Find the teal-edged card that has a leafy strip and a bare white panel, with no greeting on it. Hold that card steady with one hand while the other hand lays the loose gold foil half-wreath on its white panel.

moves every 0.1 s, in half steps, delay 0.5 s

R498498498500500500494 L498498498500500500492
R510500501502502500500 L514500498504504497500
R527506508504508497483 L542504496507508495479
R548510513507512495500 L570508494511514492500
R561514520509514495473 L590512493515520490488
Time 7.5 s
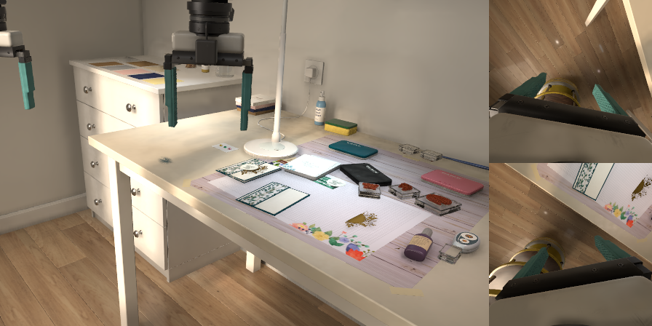C521 R484552431500600500600500496110e444438367 L371559478500600500600500496110e336447410

R568516521509518495500 L600512494516522488500
R572516520509518495489 L604512495516522488487
R572516520511518494500 L602512494516522488500
R569518519511518494489 L602512494518522487487
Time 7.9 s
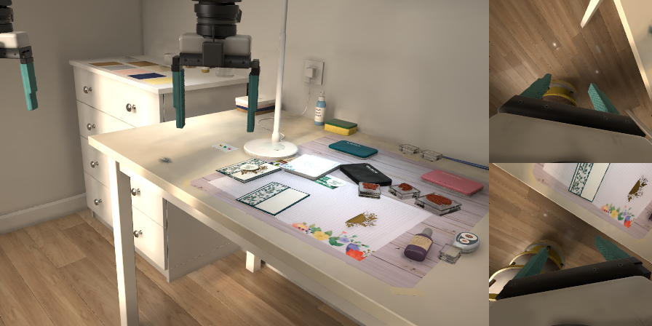C521 R489553433501600502600499492098e445439368 L378560478502600503600498491089e337447410

R569518519511518492500 L602514494518522487500
R570520523511518492489 L602514494516522488487
R568520523511516494500 L602514494516520486500
R568522521509516495489 L602514494518520485486
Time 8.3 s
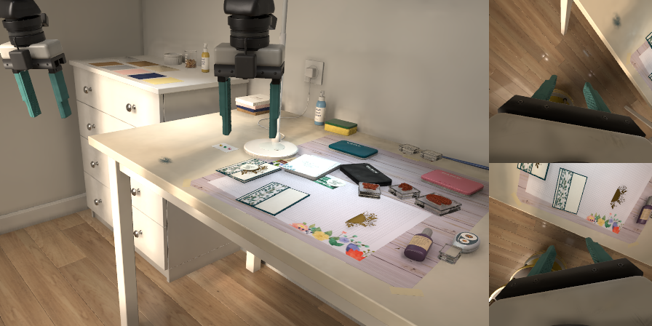C521 R506558439506599509597496477071e454446372 L403563477514598515596491472064e346449409

R570522521511518492500 L602516494518522487500
R568522521511518492489 L602518494516522488488
R567524519511518494500 L602518492516522488500
R565526519511518494491 L602518492518522487488
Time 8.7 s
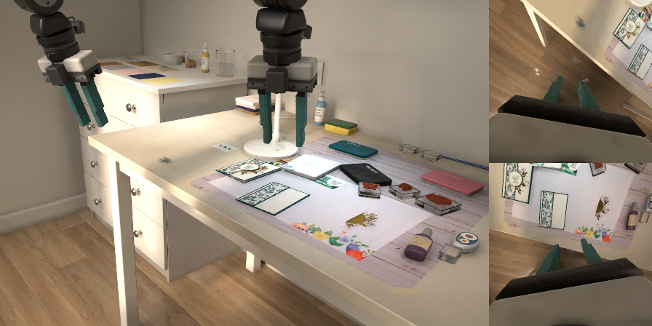C521 R522563443511598516593495464049e461453376 L426567476526594524589487456038e355453409

R567528519509518493500 L600520494518522487500
R565530519509518493500 L600520494516522486500
R561534520511516494500 L600524494516522486500
R561534520511516494500 L598526494518522487500
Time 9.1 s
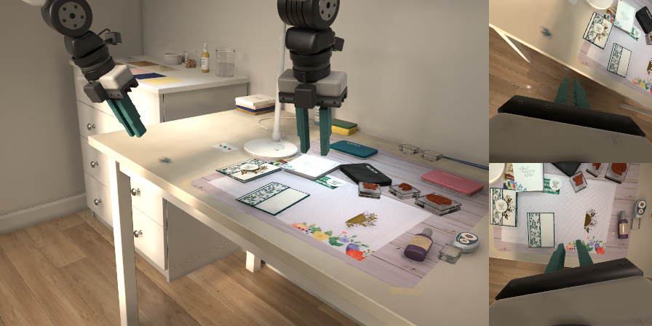C521 R538568448518596521587495451027e468462380 L449571475539587530579486440012e366460410

R561538518511518492500 L598528494518522487500
R557542518511518492500 L596532495516520486500
R553546519511518494500 L592538497516520486500
R549550517509518495500 L591544497518522487500
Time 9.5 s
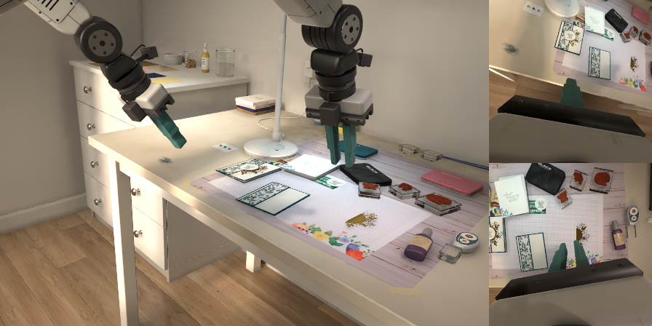C521 R551575452524594524581495441018e473471383 L469576474550580533568487427000e374468411

R540552513509516493500 L579548499516520488500
R530548510509514493500 L563550501514518488500
R519538505507512495500 L541544502513514490500
R511530505506508497500 L521536503509510493500
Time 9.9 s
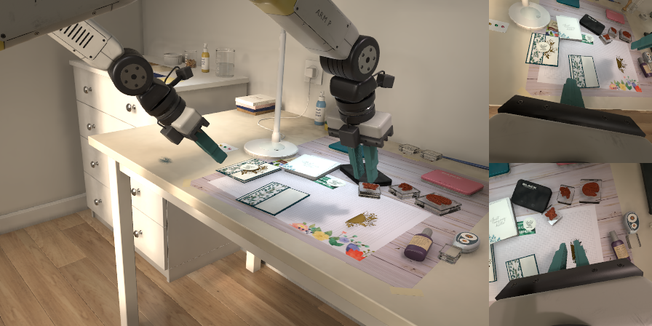C521 R564584457531591528572497430018e478485387 L492583472563571533554492416000e384484413

R504516501504504497500 L506522503505506495500
hold
hold
hold
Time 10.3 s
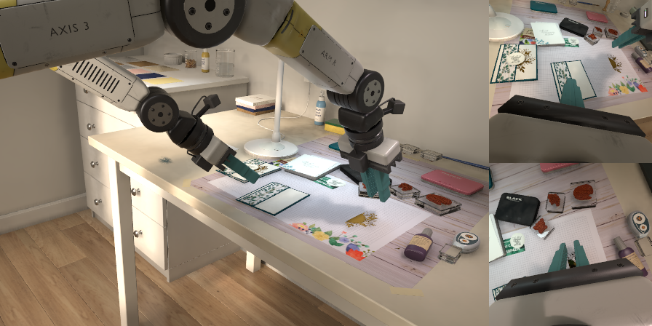C521 R573597460538587530562499422018e481501392 L509595473573561530539499408000e389511417

hold
hold
hold
R495496497 L495496495
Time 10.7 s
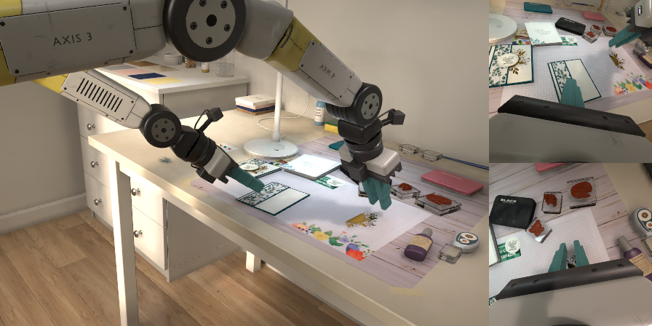C521 R574599461540587530561500421018e481503393 L510598473575559530537500407000e389517418

R495494495 L495494493
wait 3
L496500499
L495504497
L494506497
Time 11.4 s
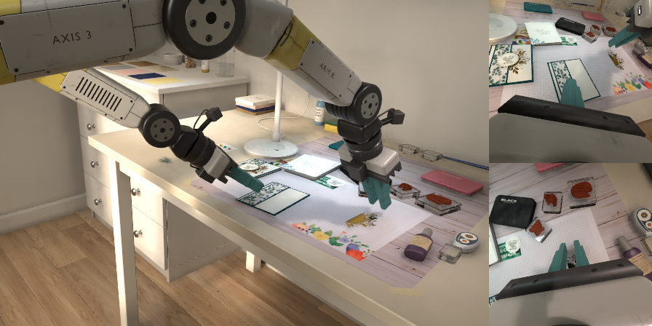C521 R574599460540587530561500421018e481503392 L510598473575559530537500407000e389516418

L494508497
L494508497
L497506496
L497506496
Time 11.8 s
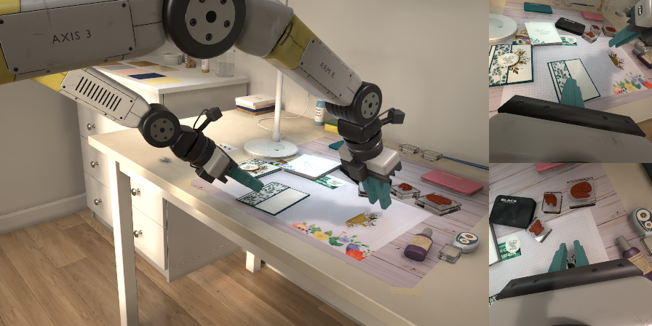C521 R574599460540587530561500421018e481502392 L510598473575559530537500407000e389516418

L497504496
L498504498
L497504496
L497498496
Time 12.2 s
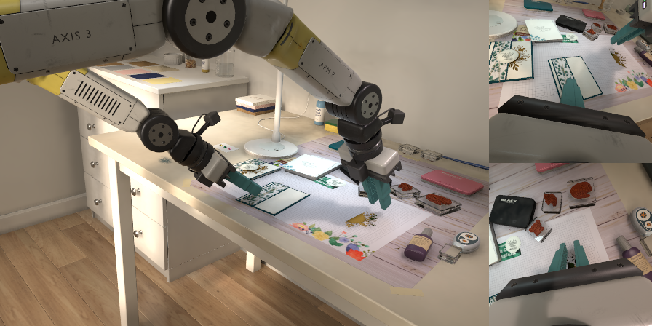C521 R574599460540587530561500421018e481502392 L509601473575559530537500407000e389518418

hold
L497498496
hold
hold
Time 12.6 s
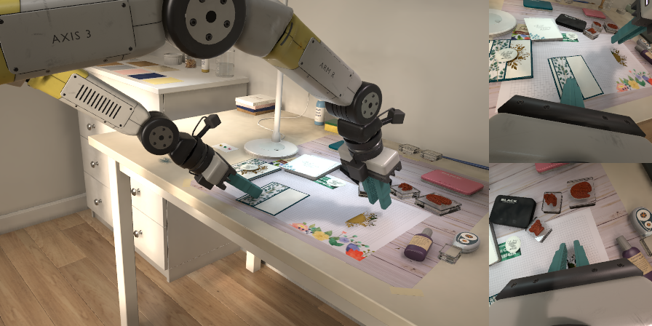C521 R574599460540587530561500421018e481502392 L509602473576558530537500407000e389519418

hold
hold
L497500496
L497502496
L495504497
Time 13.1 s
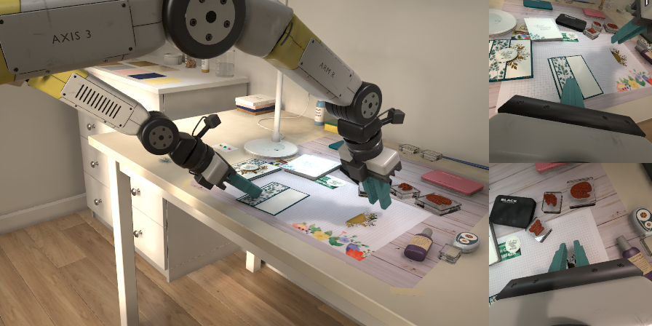C521 R574599460540587530561500421018e481502392 L509602473575558530537500407000e389519418

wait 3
R498498498 L497504494
R496502501
R494506503498500502500
R494508503
R494506503
R494506501
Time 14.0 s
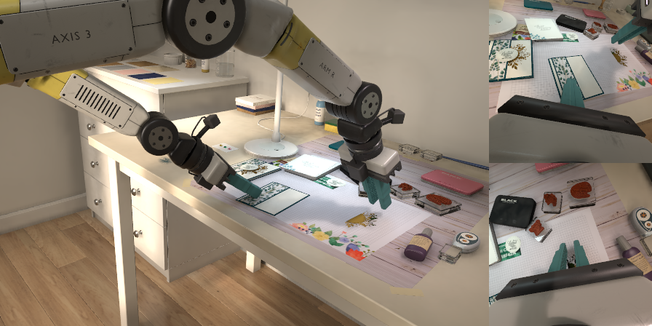C521 R574599460540587530561500421018e481503392 L509602473576558530537500407000e389519418

R496506499
R497506496
R498502498
R498502498
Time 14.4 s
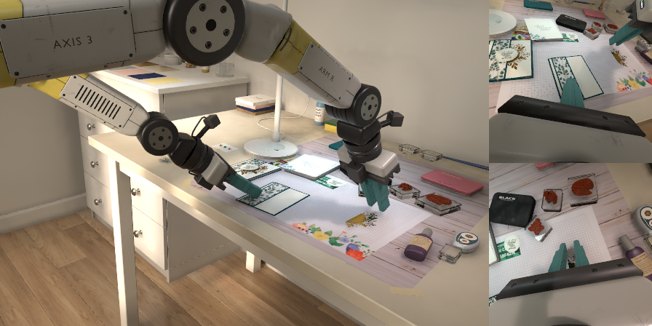C521 R573601461539587530561500421018e481505394 L509602473576558530537500407000e389519418

hold
R498502498
R498502498
hold
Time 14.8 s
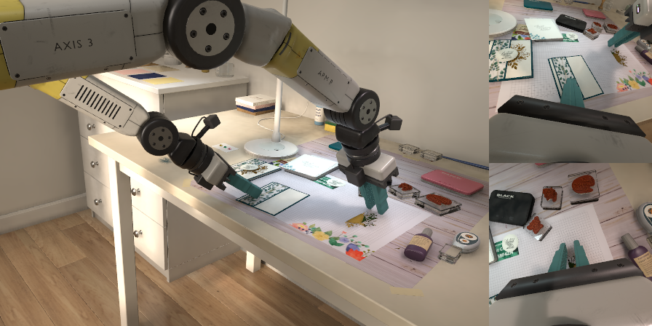C521 R573603461539587530561500421018e481506394 L509602473576558530537500407000e389519418

R498504498
hold
R498498498
hold
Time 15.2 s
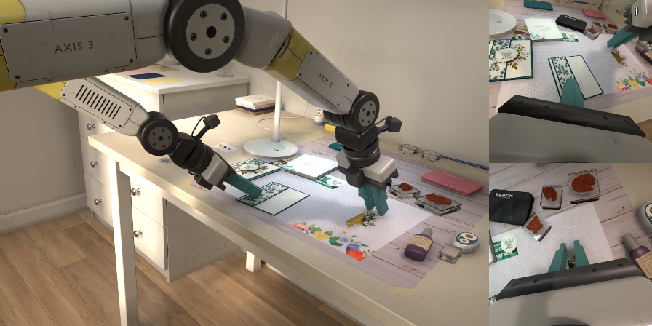C521 R573603461539587530561500421018e481507394 L509602473576558530537500407000e389519418

R498498498
hold
hold
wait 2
R495496497
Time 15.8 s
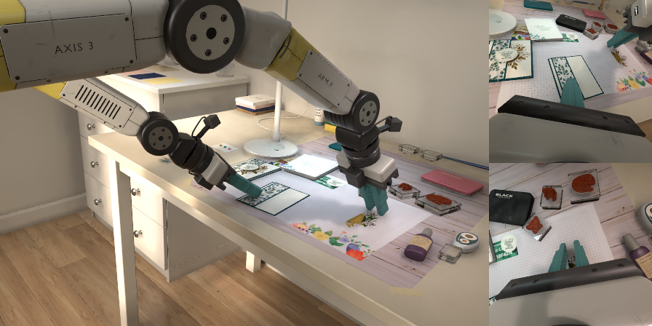C521 R573603461539587530561500421018e481507394 L509602473576558530537500407000e389519418

R493496493
R490496489
R486496486
R479498483
R477496479
R477496477
R477496477
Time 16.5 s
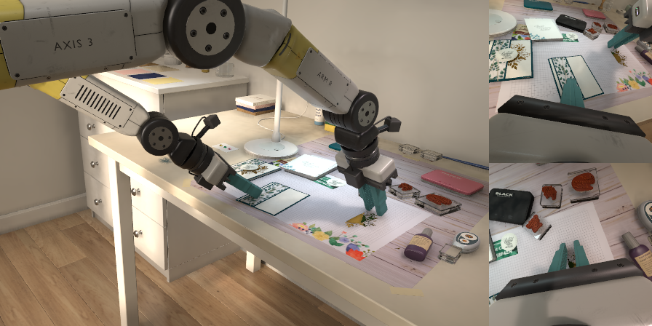C521 R572603460539587530561500421018e481505393 L509602473576558530537500407000e389519418

R475496479
R475498479
R479498481
R483498482
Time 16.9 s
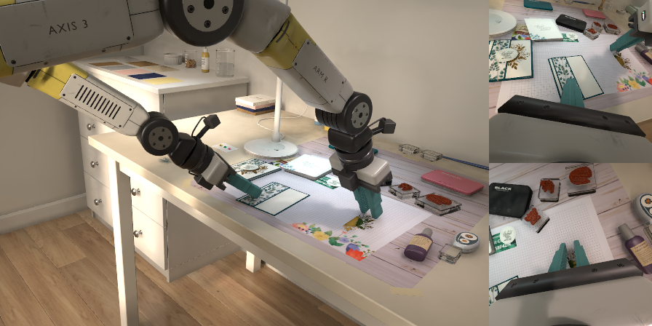C521 R569603457539587530561500421018e481499392 L509602473576558530537500407000e389519418

R486498486
R491496491
R497490496
R502486502498498500503
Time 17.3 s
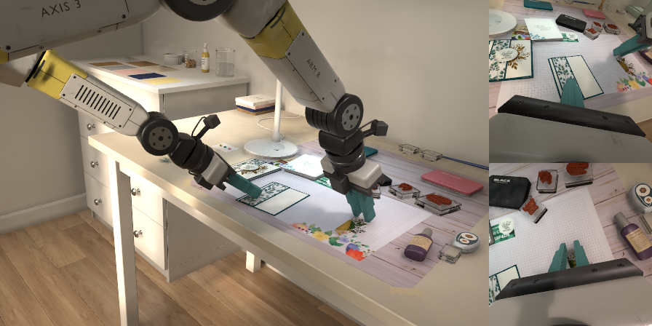C521 R563603453539587530561500421018e479492390 L509602473576558530537500407000e389519418

R500482498496490501500
R495482495492480501509
R492484489490470501500
R490488489488466502508
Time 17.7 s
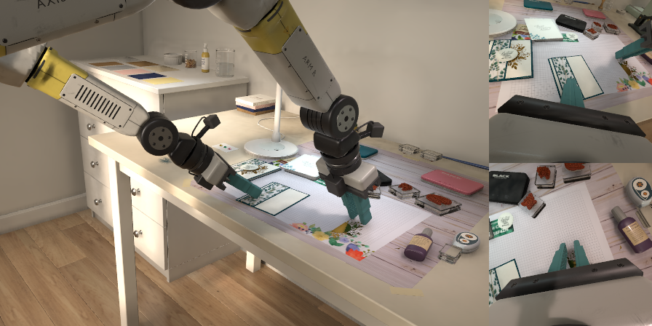C521 R562603451539587530561500421018e479488389 L509602473576558530537500407000e389519418

R492490487488464502500
R490490489488464504505
R492490487486466502500
R492490489486466502506
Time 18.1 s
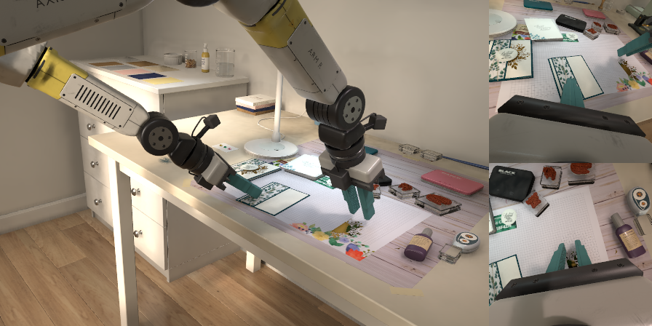C521 R561600450535589530569497428028e480488387 L509602473576558530537500407000e389519418

R492494489488464502500
R492498487488464502505
R492500485488466502500
R490500487488466502505
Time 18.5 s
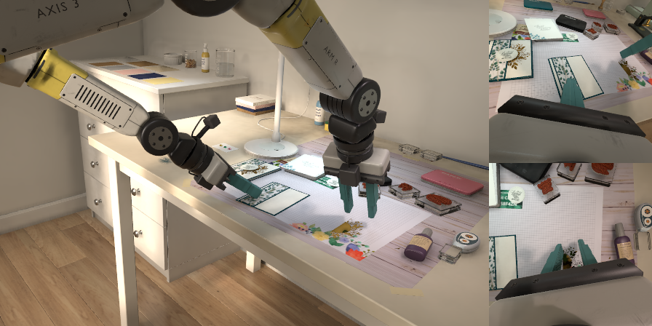C521 R560598448525592529586492450037e483489380 L509602473576558530537500407000e389519418

R492502485486464502500
R492502485486464502504
R492502487488466502500
R492502487488466502500
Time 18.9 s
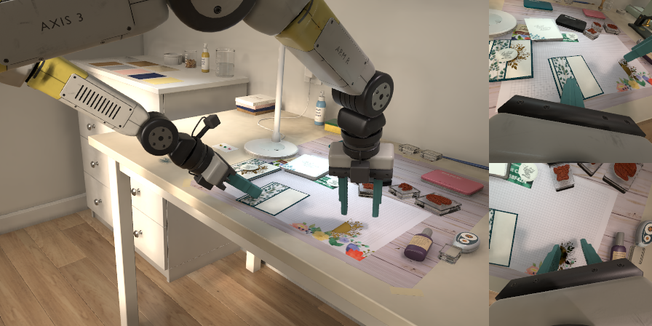C521 R559598445516595525597490479048e486493378 L509602473576558530537500407000e389519418

R492502487488466502500
R492502485486464502500
R492502485486464502500
R492502485488466502500
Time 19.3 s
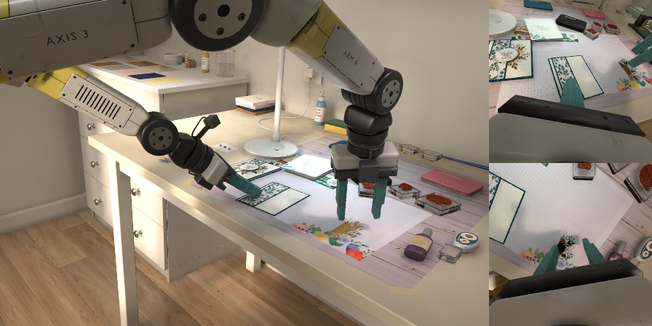C521 R557598442508598519599490507057e487498379 L509602473576558530537500407000e389519418

R494504483488466500500
R494504485488466500500
R494504487488470502500
R495502491492478501500 L497502496
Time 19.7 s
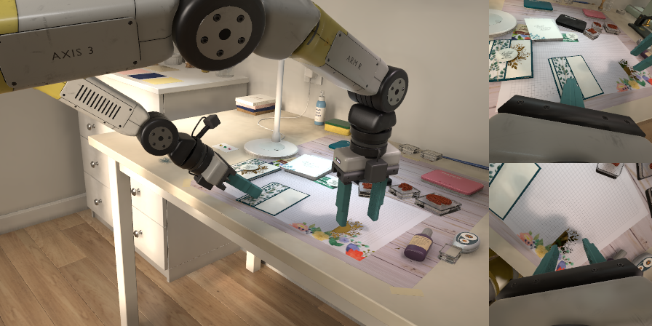C521 R556599440502599511594494534057e487504382 L509602473576558530537500407000e389519418

R495502493496488501500
hold
hold
hold
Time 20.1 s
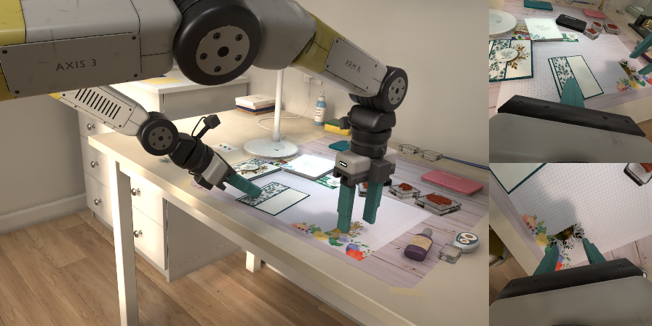C521 R555601437500600503584498555057e486507384 L509602473576558530537500407000e389519418

R498498498500498500500 L495504495
R500502498500492500500
R502506498500488500500
R502508500500488500500
R500508500500492498500
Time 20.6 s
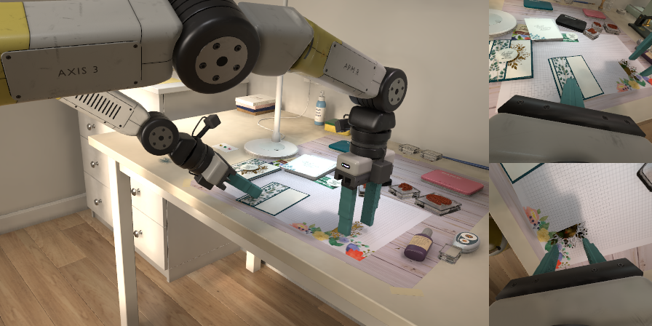C521 R555601436500600500579500561057e486510386 L509602473576558530537500407000e389519418

R498506498
R497504496
R497504496
R496504499
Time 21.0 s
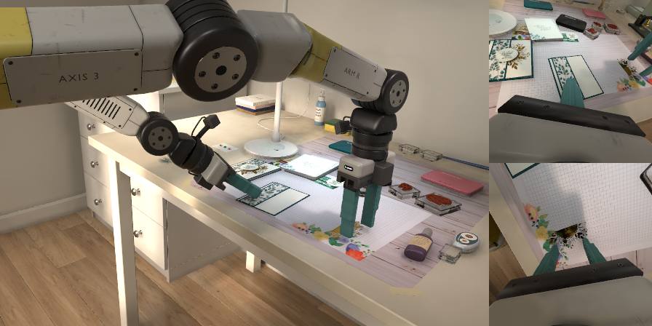C521 R556603436499600500574501567057e486514387 L509602473576558530537500407000e389519418

R496502499
R495502497
R495504497
R495506497 L497504496
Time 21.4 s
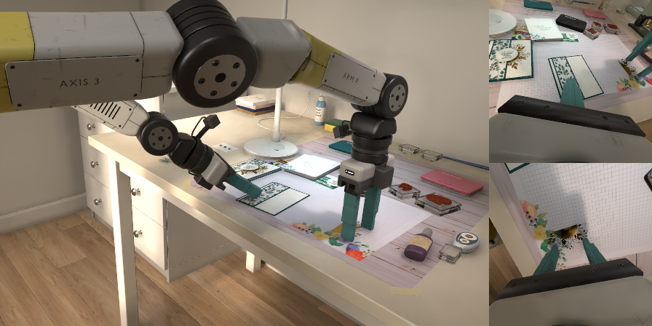C521 R556605436500600499573500568057e486515387 L509602473576558530537500407000e389519418

R495498497
hold
hold
hold
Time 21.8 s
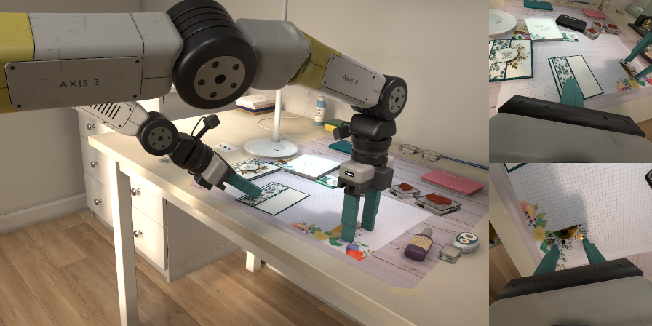C521 R556605436500600500573500568057e486515387 L509602473576558530537500407000e389519418

hold
hold
R492498501
R488496504500502500500
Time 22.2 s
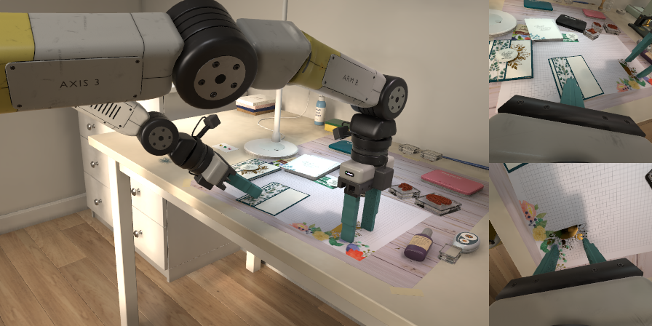C521 R556605436500600500573500568057e486515387 L509602473576558530537500407000e389519418

R483496508
R479498511500504500500
R478498515500504500500
R476496517500504500500
R476496517
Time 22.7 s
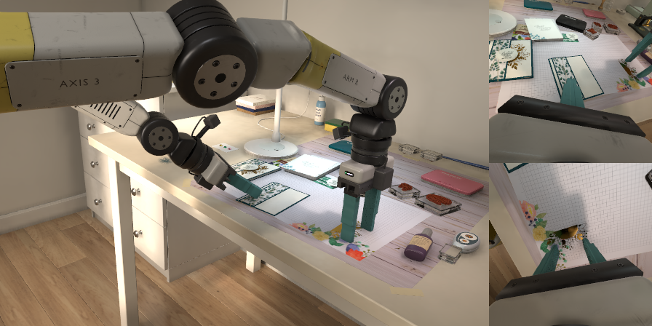C521 R556605437500600500574500568057e486514387 L509602473576558530537500407000e389519418

R476498519
R477498521
R475496522502496500500
R477496521502494500500
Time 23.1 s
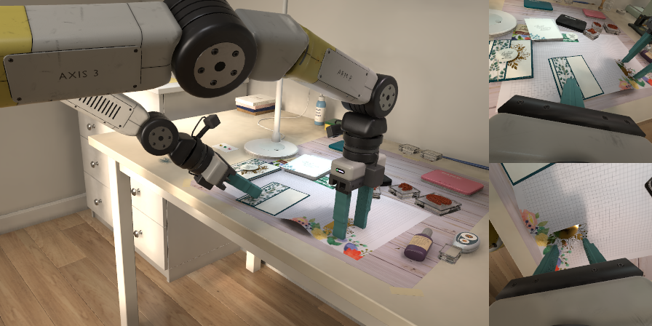C521 R553605440500600499575500566057e485512388 L509602473576558530537500407000e389519418

R479498521500492502500
R479498521500492502500
R477498521500490500500
R477498521500488498500
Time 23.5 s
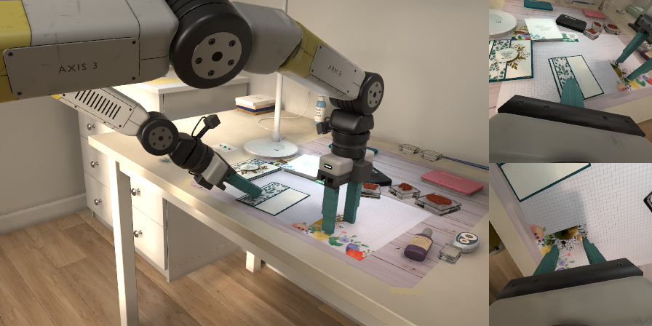C521 R548605444500600499576500565057e484509390 L509602473576558530537500407000e389519418

R478498519500488500500
R480496517500490500500
R480498515500492500500
R483498510500494500500
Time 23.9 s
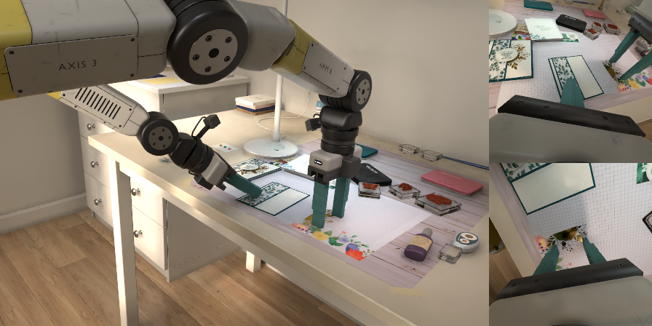C521 R543605450499600500572500570057e482508393 L509602473576558530537500407000e389519418

R487498506500496500500
hold
hold
hold
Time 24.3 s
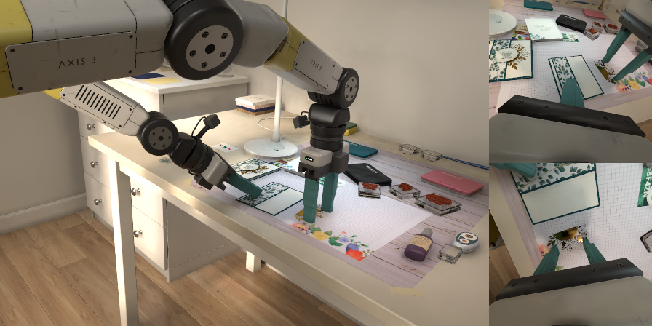C521 R540605455500600500566500575057e481508395 L509602473576558530537500407000e389519418

hold
R501498496
R503498495
R501500496
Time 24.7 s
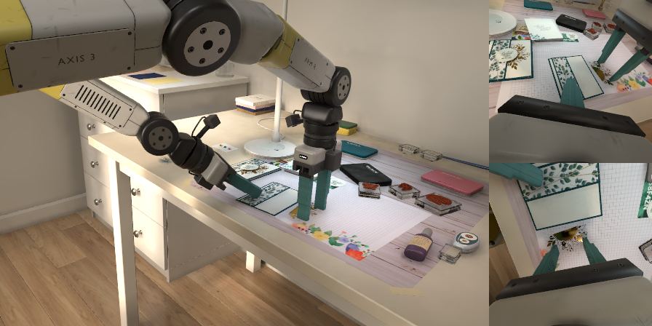C521 R537605457500600499564501577057e480507396 L509602473576558530537500407000e389519418

hold
R497502496
R497504496
R498498498
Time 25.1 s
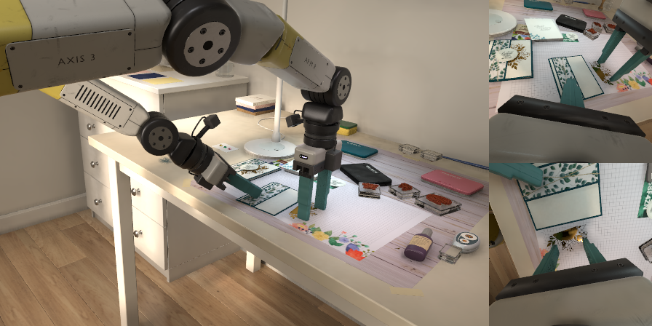C521 R538605456500600499564501577057e480508396 L509602473576558530537500407000e389519418

R497498496500500500500
hold
hold
hold
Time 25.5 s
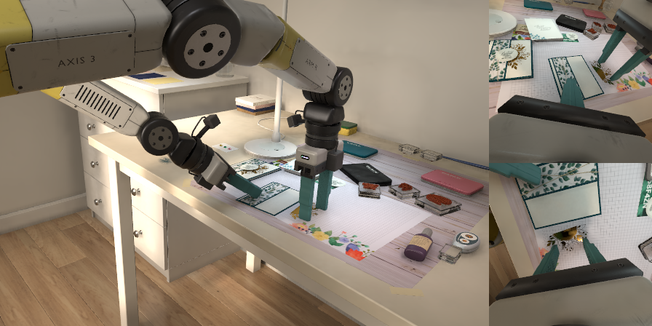C521 R538605456500600500564500577057e480508396 L509602473576558530537500407000e389519418

hold
R494498499
R490498501
R487498506
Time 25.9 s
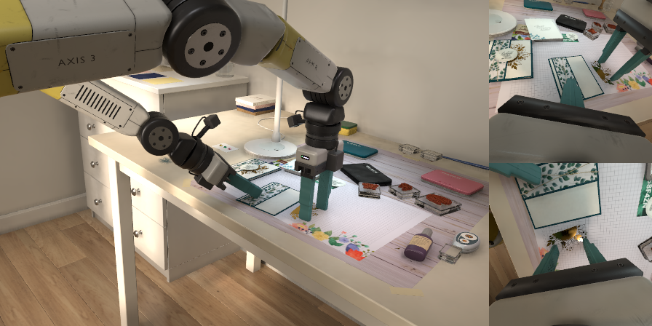C521 R538605456500600500564500577057e480507396 L509602473576558530537500407000e389519418

R483498510
R481498511
R479498511
R482498513500504500500
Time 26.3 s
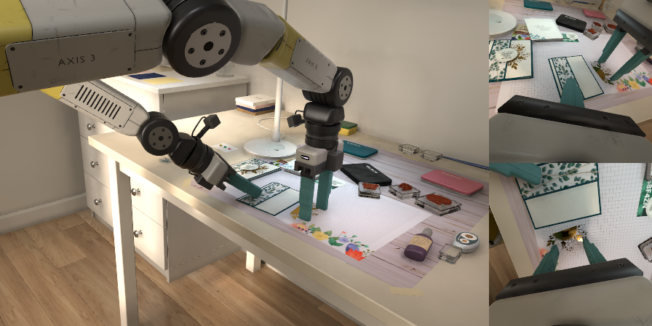C521 R538605456500600500564500577057e480507396 L509602473576558530537500407000e389519418

R482496513500506500500
R481494511500506500500
R481494511500506500500
R483496510500508500500 L497506494
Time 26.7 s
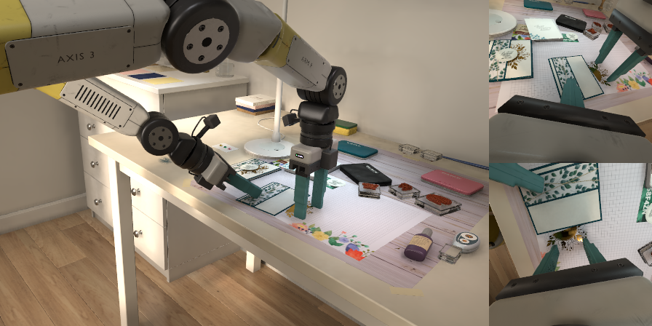C521 R535605458500600500564500577057e479506397 L509602473576558530537500407000e389519418

R483498510500508500500
R483498510502506500500
R483498510502504500500
R483496508500502500500
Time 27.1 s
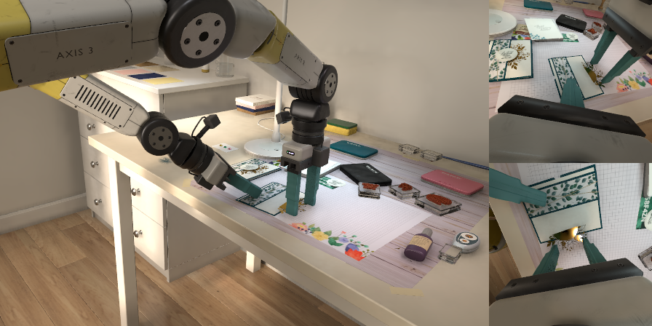C521 R531604462500600500567500574057e478504399 L509602473576558530537500407000e389519418

R485496508
R489498506
R490498503
hold
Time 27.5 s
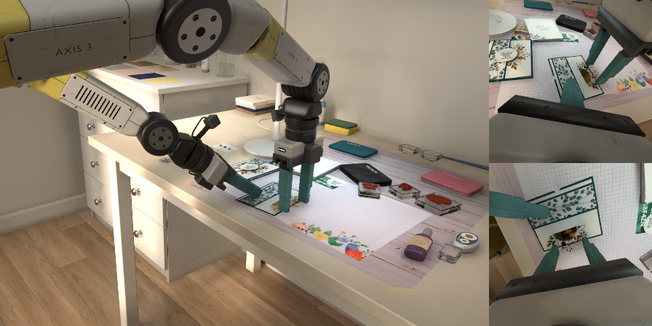C521 R528604465500600500571500571057e476503400 L510602473576558530537500407000e389519418

R496496501
hold
hold
hold
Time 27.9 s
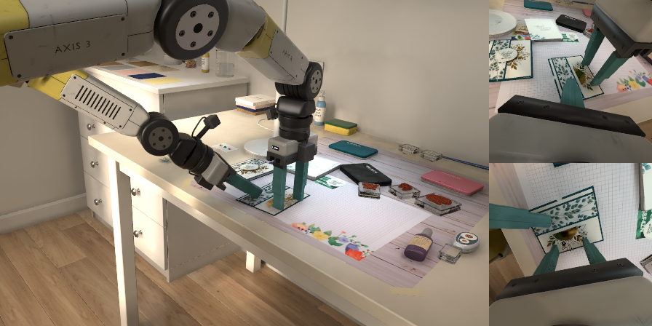C521 R525604467500600500571500570057e476503401 L510602473576558530537500407000e389519418

hold
hold
hold
hold
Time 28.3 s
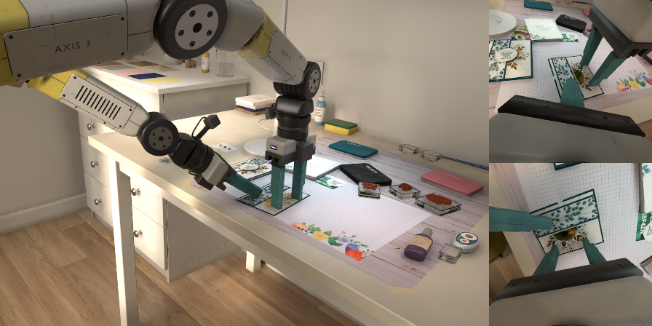C521 R525604467500600500571500570057e475503402 L510602473576558530537500407000e389519418

hold
hold
R498494498
R498488498
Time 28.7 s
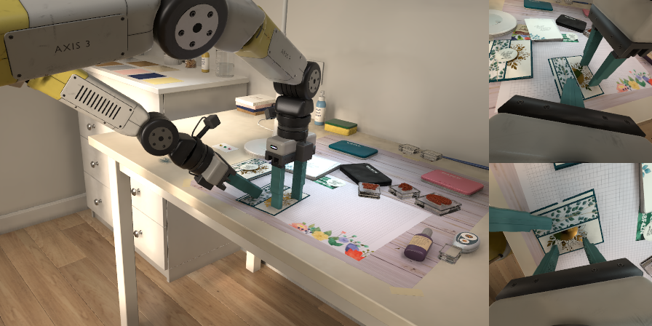C521 R525604467500600500571500570057e475503402 L510602473576558530537500407000e389519418

R498482498
R497474496500500500506 L495504495
R497466494 L495496495
R501460490500500500517 L493486493500500502522
R503452481 L489470491
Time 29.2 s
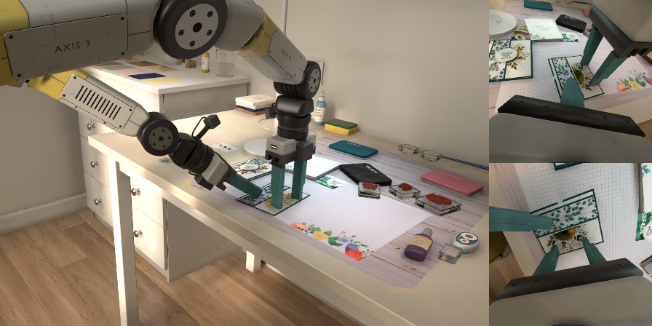C521 R525603467500600500571500570057e475502402 L510602473576558530537500407000e389519418

R508444471500500500513 L480456489500500500540
R511444460 L466452485500500500540
R514450454 L455454480500500500540
R517458449 L448458477500500500529
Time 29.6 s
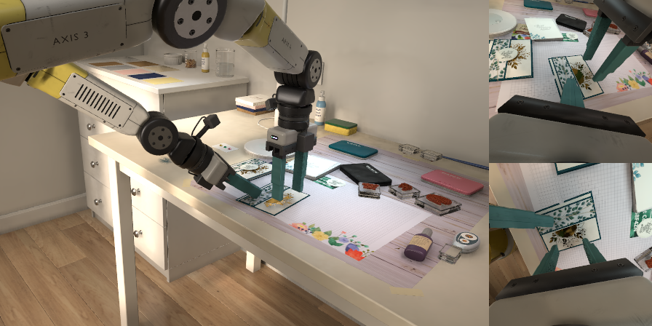C521 R525597466500600500571500570071e475498400 L509601473575559530537500407000e389517418

R517462449 L446462477
R512470458 L455470480
R508478471 L464478485
R504488483 L479488491
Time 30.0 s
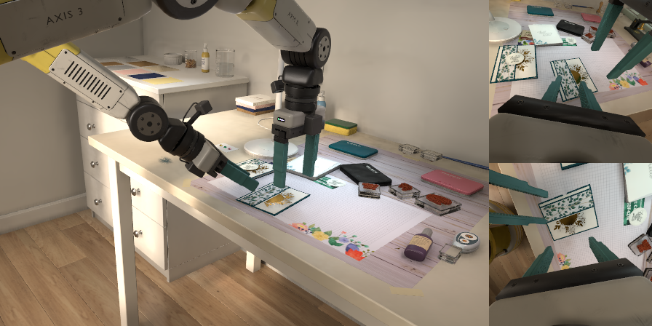C521 R528586459500600500571500570084e476487393 L502592470575558530537500407062e386500417

R499496492
hold
hold
hold
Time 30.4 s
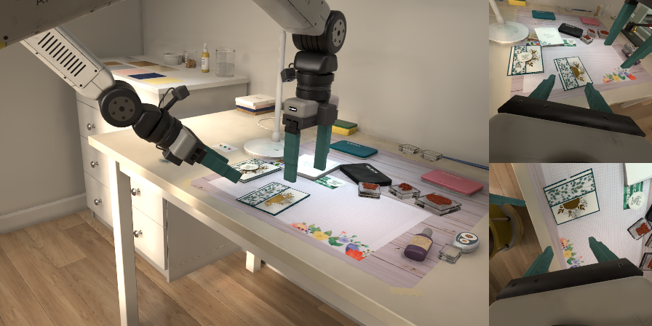C521 R531580451500600500571500570084e476482388 L493586466575558530537500407070e383489416

hold
hold
hold
hold
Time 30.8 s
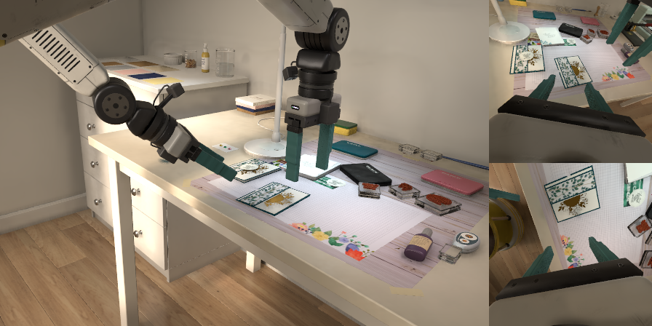C521 R532579449500600500571500571084e477481387 L492585466575559530537500407070e381486416

hold
hold
hold
hold
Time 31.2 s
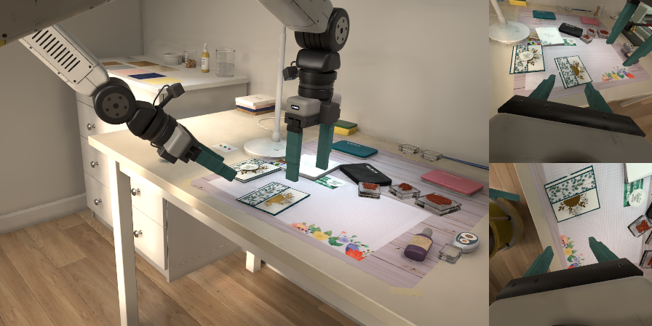C521 R532579449500600500571500570084e477481387 L492585466575559530537500407070e381486416

hold
hold
hold
hold
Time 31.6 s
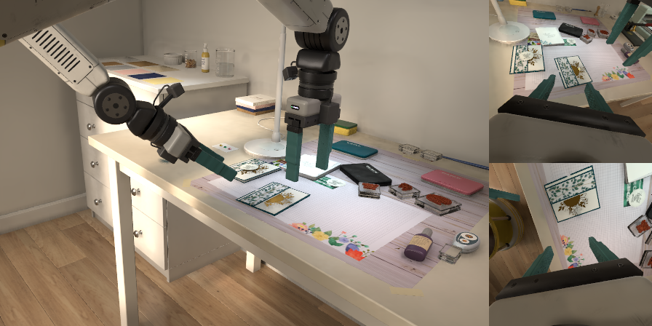C521 R532579449500600500571500570084e477481387 L492585466575559530537500407070e381486416

done
